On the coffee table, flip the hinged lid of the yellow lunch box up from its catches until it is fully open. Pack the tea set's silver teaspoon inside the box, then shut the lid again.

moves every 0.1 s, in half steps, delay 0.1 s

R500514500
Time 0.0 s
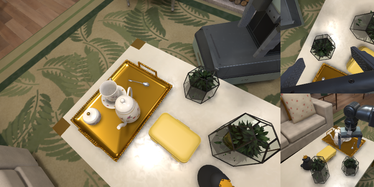C563 R569596336500600500507500400110e583530356

R492514493496488505500
R477512481490468510500
R471510473486454515500
R467508471487450517500
R467506471487450521500
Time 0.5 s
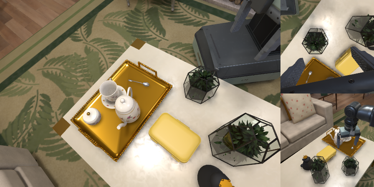C563 R565595332493599492531494405110e584530357

R467504471488452523500
R467502471489452525500
R467500471491452524500
R469498470492452526500
R469496470493454527500
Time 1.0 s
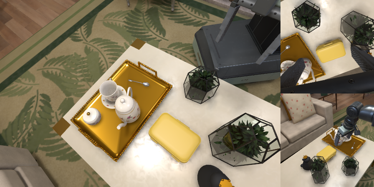C563 R556593324480595477570497428110e584530359

R467494471495456531500
R467490471496454533500
R467488471497456532500
R467486471498456533500
R467486471499458535500
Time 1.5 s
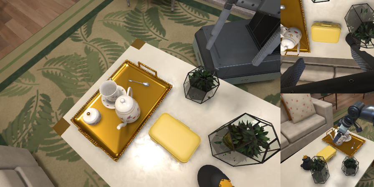C563 R547586315467586462592520466110e583530361

R470484471499460535500
R467480471500460537500
R467480471501462538500
R467478471502462540500
R467476471503464542500
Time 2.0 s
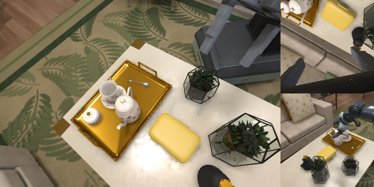C563 R538578308456574449586551500110e582530362

R467474471505466541500
R467472471506466543500
R467470471507468544500
R467468471507470544500
R469468470508472546500
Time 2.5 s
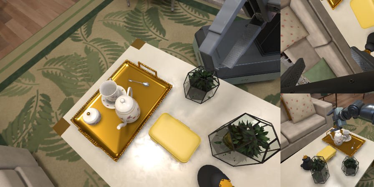C563 R529568300447559439557578527110e580530361

R469466470509472548500
R478478478506480535500
R488494491
R497506499
R500510500498500501500
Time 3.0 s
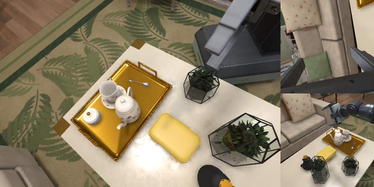C563 R525562295443549434532587537110e578530359

hold
hold
R500516500
R501520502
R500528500e500514500
R500534500e500520500
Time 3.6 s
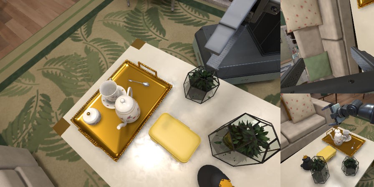C563 R525562295443549434532587537110e578531360

R500542500e500528500
R500548500e500534500
R500556500e499540498
R500562500e499544498
R500568500e499546498
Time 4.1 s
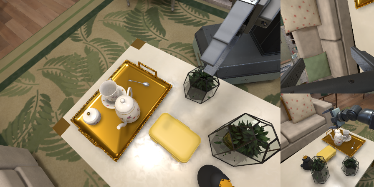C563 R525570295443549434532587537110e578539360

R500572500e497546495
R500570500e498546497
R500568500e499546498
R500564500e500546500
R500566500e500546500
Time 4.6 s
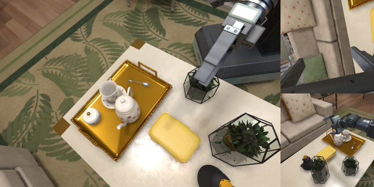C563 R525583295444550434533586538110e577552359

R500564500e500546500
R500564500e500546500
R500564500e500546500
R500566500e500546500
R500564500e500546500
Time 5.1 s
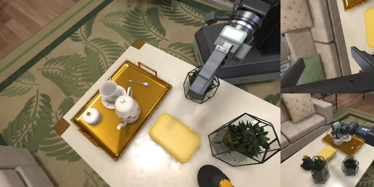C563 R525596295444550434533587538110e577564359

R500564500e500546500
R500566500e500546500
R500568500e499546498
R501564502e500546500
R500562500e500546500
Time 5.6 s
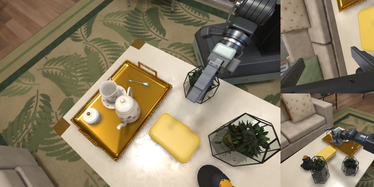C563 R525610295444550434533586538110e578579359

R500564500e500546500
R500566500e499546498
R500564500e500546500
R500564500e500546500
R500564500e500546500
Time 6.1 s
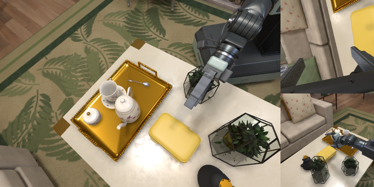C563 R525621295444550434533587538110e578589359

R500566500e499546498
R500564500e500546500
R500564500e500546500
R500564500e500546500
R500566500e499546498
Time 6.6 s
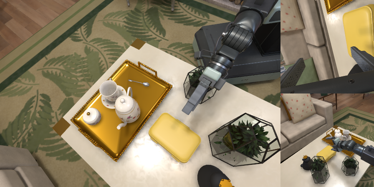C563 R525633295444550434533587538110e578602359

R500564500e500546500
R500564500e500546500
R500564500e500546500
R500564500e500546500
R500560500e501546502
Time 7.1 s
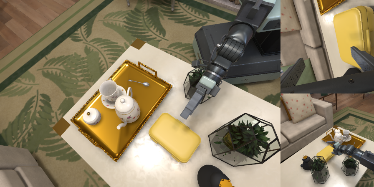C563 R525647295444550434533587538110e578617359

R500552500e504546502
R500544500e504536502
R500536500e501524502
R500526500e500512500
hold
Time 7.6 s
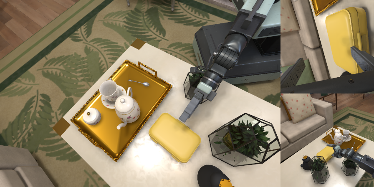C563 R525656295443549434532587537110e578625360

hold
hold
hold
R495542491511500491500
R489568481521502481500
R487580477527502478500
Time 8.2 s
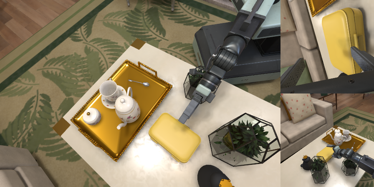C563 R523661294446557438537582543110e575625355

R487574482525500479500
R489568485523500480500
R488560486521500481500
R487546485515500487500
R486532483509500492500
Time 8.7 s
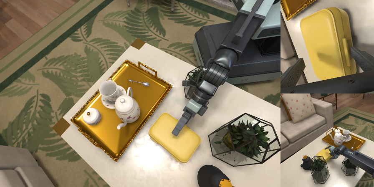C563 R520674289457575451550566557110e564625342

R491516489502500499500
R498504497496500505500
R502496503491500508500
R502492503489500509500
R502484503486500512500
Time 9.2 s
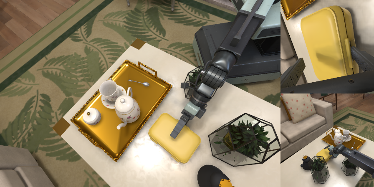C563 R519672288455572448548569555110e565625343

R503474505481500515500
R505462504479500519500
R504454502475500521500
R499448498475500521500
R495444496473500522500
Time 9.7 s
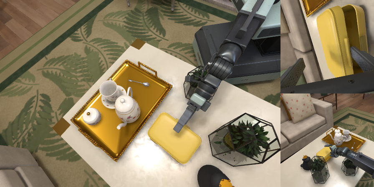C563 R520659289444553436535585540110e572625351

R491440489473500522500
R486440483473500522500
R478442473475500521500
R472446468477500520500
R465454460480500518500
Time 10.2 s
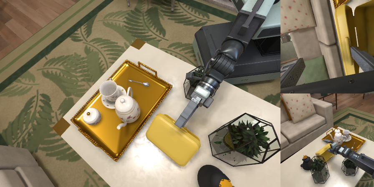C563 R516643285437530428520596522110e574625353

R460462454483500514500
R457472449486500512500
R454482448489500509500
R450494445
R452502449497500502500
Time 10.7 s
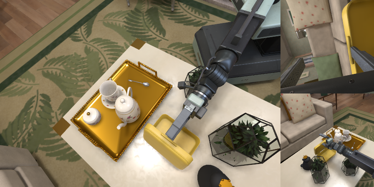C563 R505633272435514425509599510110e565625343

R469508467
R489510488
hold
hold
hold
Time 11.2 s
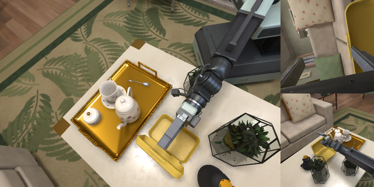C563 R500632266435513425509599509110e559625336

hold
R500508500
R500496500e500484500
R500480500e500468500
R500466500e501458502
R501456502e501454502
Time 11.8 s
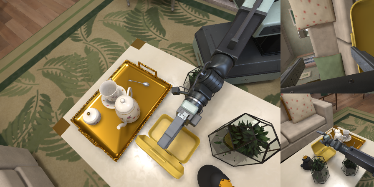C563 R500627266435513425509599510110e559621336

R501452502e501454502
R500456500e500454500
R499460498e500454500
R500468500e500454500
R500482500e500460500
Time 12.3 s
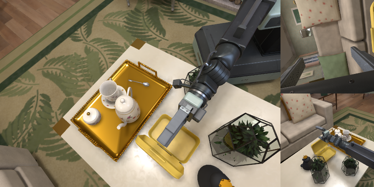C563 R500614266435511425508599508110e559609336

R498498501502500499500
hold
hold
hold
hold
R501518546504500502492
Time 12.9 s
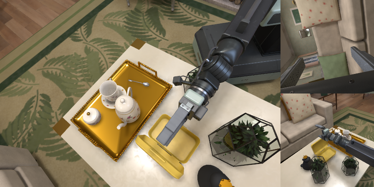C563 R500611266435513425509599510110e559604336

R499524591509500504483
R497532615513498502500
R495542611516498500475
R492548611517498497500
R492554606519498496491
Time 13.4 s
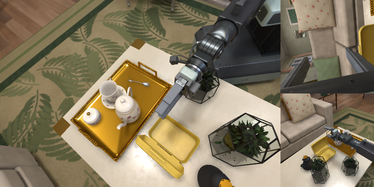C563 R499616293436521426508597521085e560604360

R490562603522498494500
R489568598525498491493
R486574596525496488500
R481582592529496486493
R478588586532496484500
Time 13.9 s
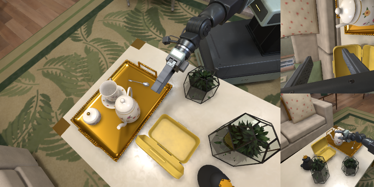C563 R496630318441542431514590542064e556604380

R476592583535498480494
R474596579535498477500
R470598577539496475494
R468600576541496472500
R467598574543496471494
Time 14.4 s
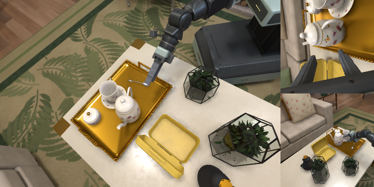C563 R490650339455572447528568568052e541604387

R464592574546496467500
R463584568547494466495
R461572564546494464500
R461562561546494464495
R461548557546496464500
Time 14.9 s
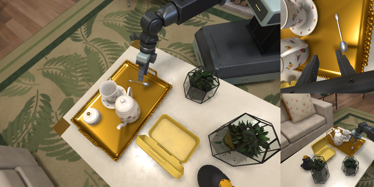C563 R480667357483596480538526589036e514604382

R464534550543496466500
R476520530528498477500
hold
hold
hold
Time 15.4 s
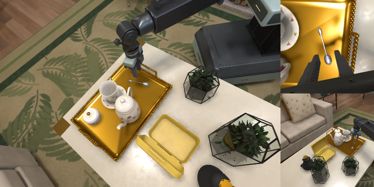C563 R475669364500600500539500592036e498604375

hold
hold
R500514488500496500500
R500514479500494500500
R500514484
R499514494500498500500
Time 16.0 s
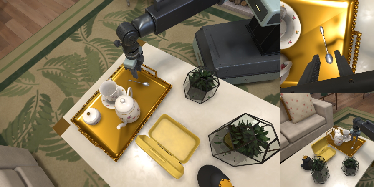C563 R475669361500600500537500593036e497604373

hold
R500514500
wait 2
R500518500
R500528500e499516498
R500546500e499530498
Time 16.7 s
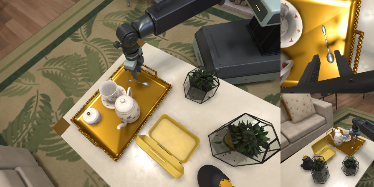C563 R475670361500600500536500593036e497605373

R500560500e499542498
R500572500e497548499
R500574500e497546499
R500572500e497546499
R500572500e499546498
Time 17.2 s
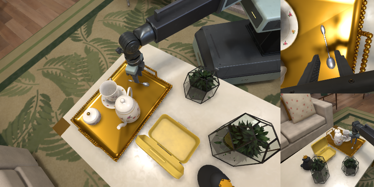C563 R475681361500600500536500593036e497617373

R500568500e500546500
R500560500e500546500
R500544500e500530500
hold
hold
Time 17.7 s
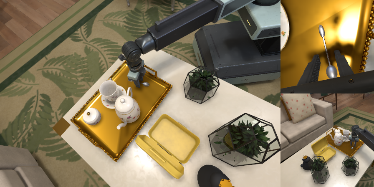C563 R475692361500600500536500593036e497626373

hold
hold
R500512500500500500464
hold
hold
hold
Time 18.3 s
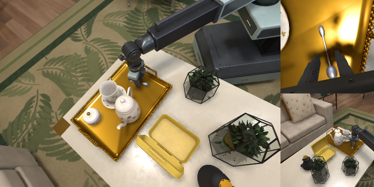C563 R475691361500600500536500593012e497626373

hold
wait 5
R500510500
R500496500e498484501
R501478502e498466501
R501464502e500456500
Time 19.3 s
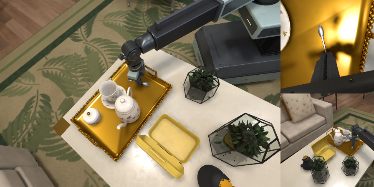C563 R475688361500600500536500593003e497622373

R500454500e499452498
R500454500e499454498
R500454500e499454498
R500456500e497454499
R500460500e497454499
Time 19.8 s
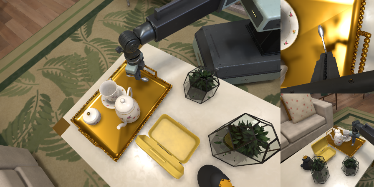C563 R475676361500600500536500593003e497612373

R500470500e497456499
R500486500e499474498
R500506500
hold
hold
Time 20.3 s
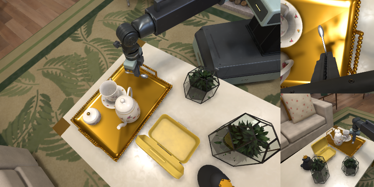C563 R475669361500600500536500593003e497604373

hold
R531514470500504500500
R563514441500510500500
R579514425502512499500
R574514423499512498500
R568514417499512498500
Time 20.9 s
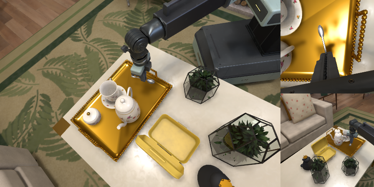C563 R485669351500600500541500591003e507604364

R561514414500512500500
R556514408500512500500
R551514408499512498500
R548514406499512498500
R546514402499512498500
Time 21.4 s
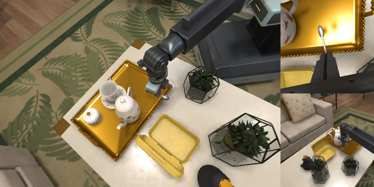C563 R501669328500600501551499586003e520604344

R543514402498512501500
R539514404498512501500
R536514401498510501500
R532514399499510498500
R526514397499512498500
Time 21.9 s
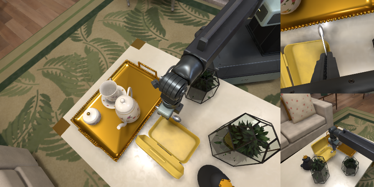C563 R512669303500600501560500580003e529604321

R520514403499512498500
R512514440498506501500
R503514477498502501500
hold
hold
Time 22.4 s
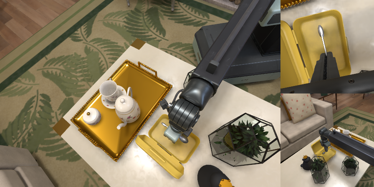C563 R516669284500600500566500575003e532604303

R501514502
hold
R500518500
R500530500e500516500
R500546500e500532500
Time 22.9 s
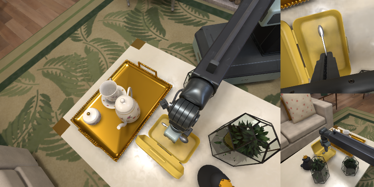C563 R516669284500600500566500575003e532604303

R500562500e500542500
R500572500e500546500
R500574500e500546500
R500572500e500546500
R500572500e500546500
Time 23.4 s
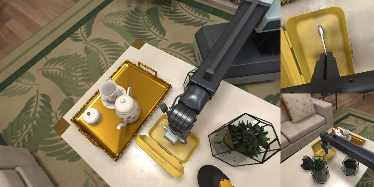C563 R516680284500600500566500575003e532615303

R500570500e500546500
R500560500e500546500
R500542500e500528500
hold
hold
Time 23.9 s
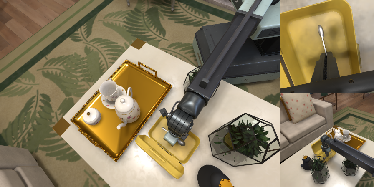C563 R516691284500600500566500575003e532626303

hold
hold
R500514500500500500522
hold
hold
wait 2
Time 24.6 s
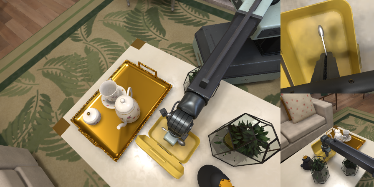C563 R516691284500600500566500575018e532626303

hold
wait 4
R500506500e498494501
R500492500e498478501
R500476500e498464501
R500468500e500456500
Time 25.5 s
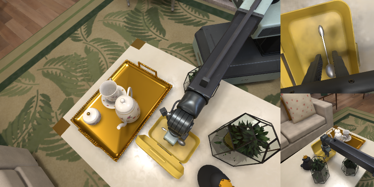C563 R516688284500600500566500575025e532624303

R500470500e500456500
R500484500e500472500
hold
hold
hold
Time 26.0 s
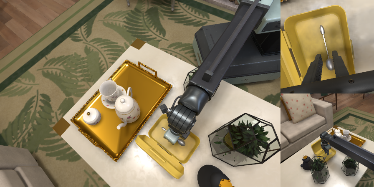C563 R516681284500600500566500575025e532615303

hold
R495512496483500514540
R490504490466500529540
R489490488458500536540
R486480483458500536540
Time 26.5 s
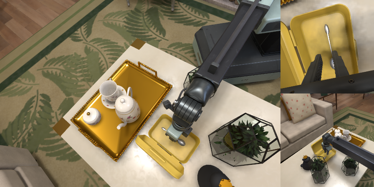C563 R514679282485597482564524573027e540616314

R482466480457500538540
R481452479456500539529
R481440479455500538500
R481430479455500538500
R475422473457500538500
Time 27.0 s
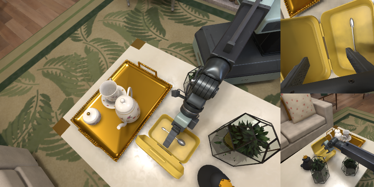C563 R509663277456574449549568556088e554615331

R467422463462500534500
R451450443473500522500
R435484427
R434522425503500498500
R444548438514500488500
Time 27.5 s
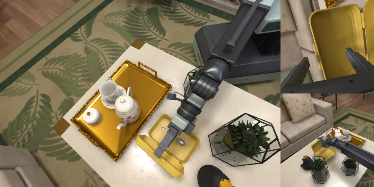C563 R497652262446557438537582543088e548615323

R462570457523500480500
R480582477529500474500
R498580497531500473500
R508570509528500477500
R520530523508500493500
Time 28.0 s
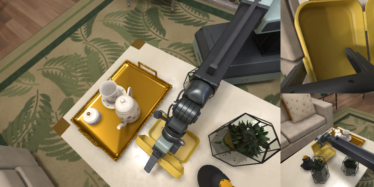C563 R492666257459578453551562559088e536615309

R531490533488500511500
R542472550480500518500
R550476559481500515500
R556490565489500509500
R558506566
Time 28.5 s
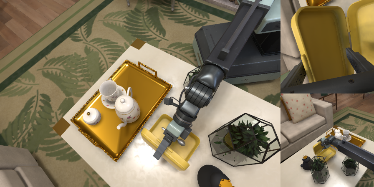C563 R502661268453570446546571553088e547615321

R556526565506500494500
R551544561514500488500
R543558551522500483500
R537564544527500478500
R530562536528500477500
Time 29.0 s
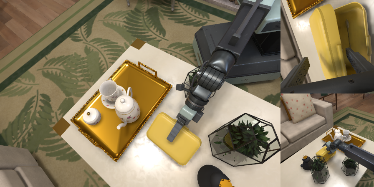C563 R515666284459579453551562559088e558615334

R527554531525500479500
R530540531517500486500
R533526537
R522518527502500496500
hold
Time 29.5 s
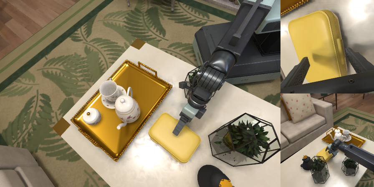C563 R523673293470589465558546567088e558615334

hold
hold
hold
hold
R500510500
R500498500e502484499
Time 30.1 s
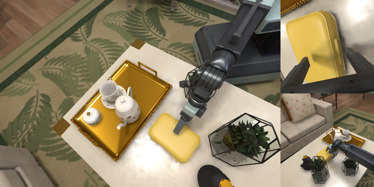C563 R523674293471589466559545567088e558615335

R500480500e502468499
R500466500e504456502
R500456500e506454506
R500452500e508454509
R500456500e505454504
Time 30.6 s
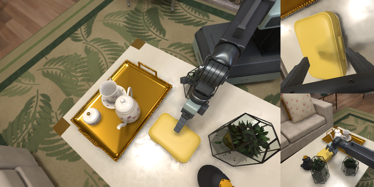C563 R523664293470589465558546567088e559605336

R500458500e503454501
R500460500e502454499
R500470500e497454495
R500486500e496468493
hold
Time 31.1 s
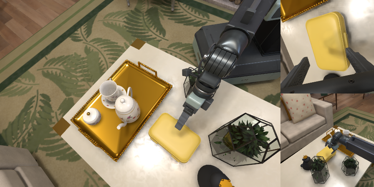C563 R523652293471589466559545567088e558593335

hold
hold
hold
hold
hold
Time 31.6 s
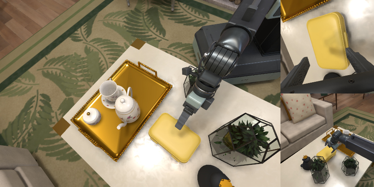C563 R523651293471589466559545567088e558593335

hold
hold
hold
hold
hold
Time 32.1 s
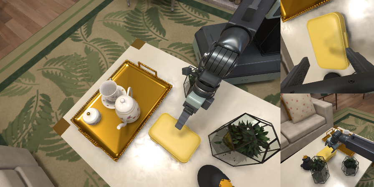C563 R523651293471589466559545567088e558593335

done
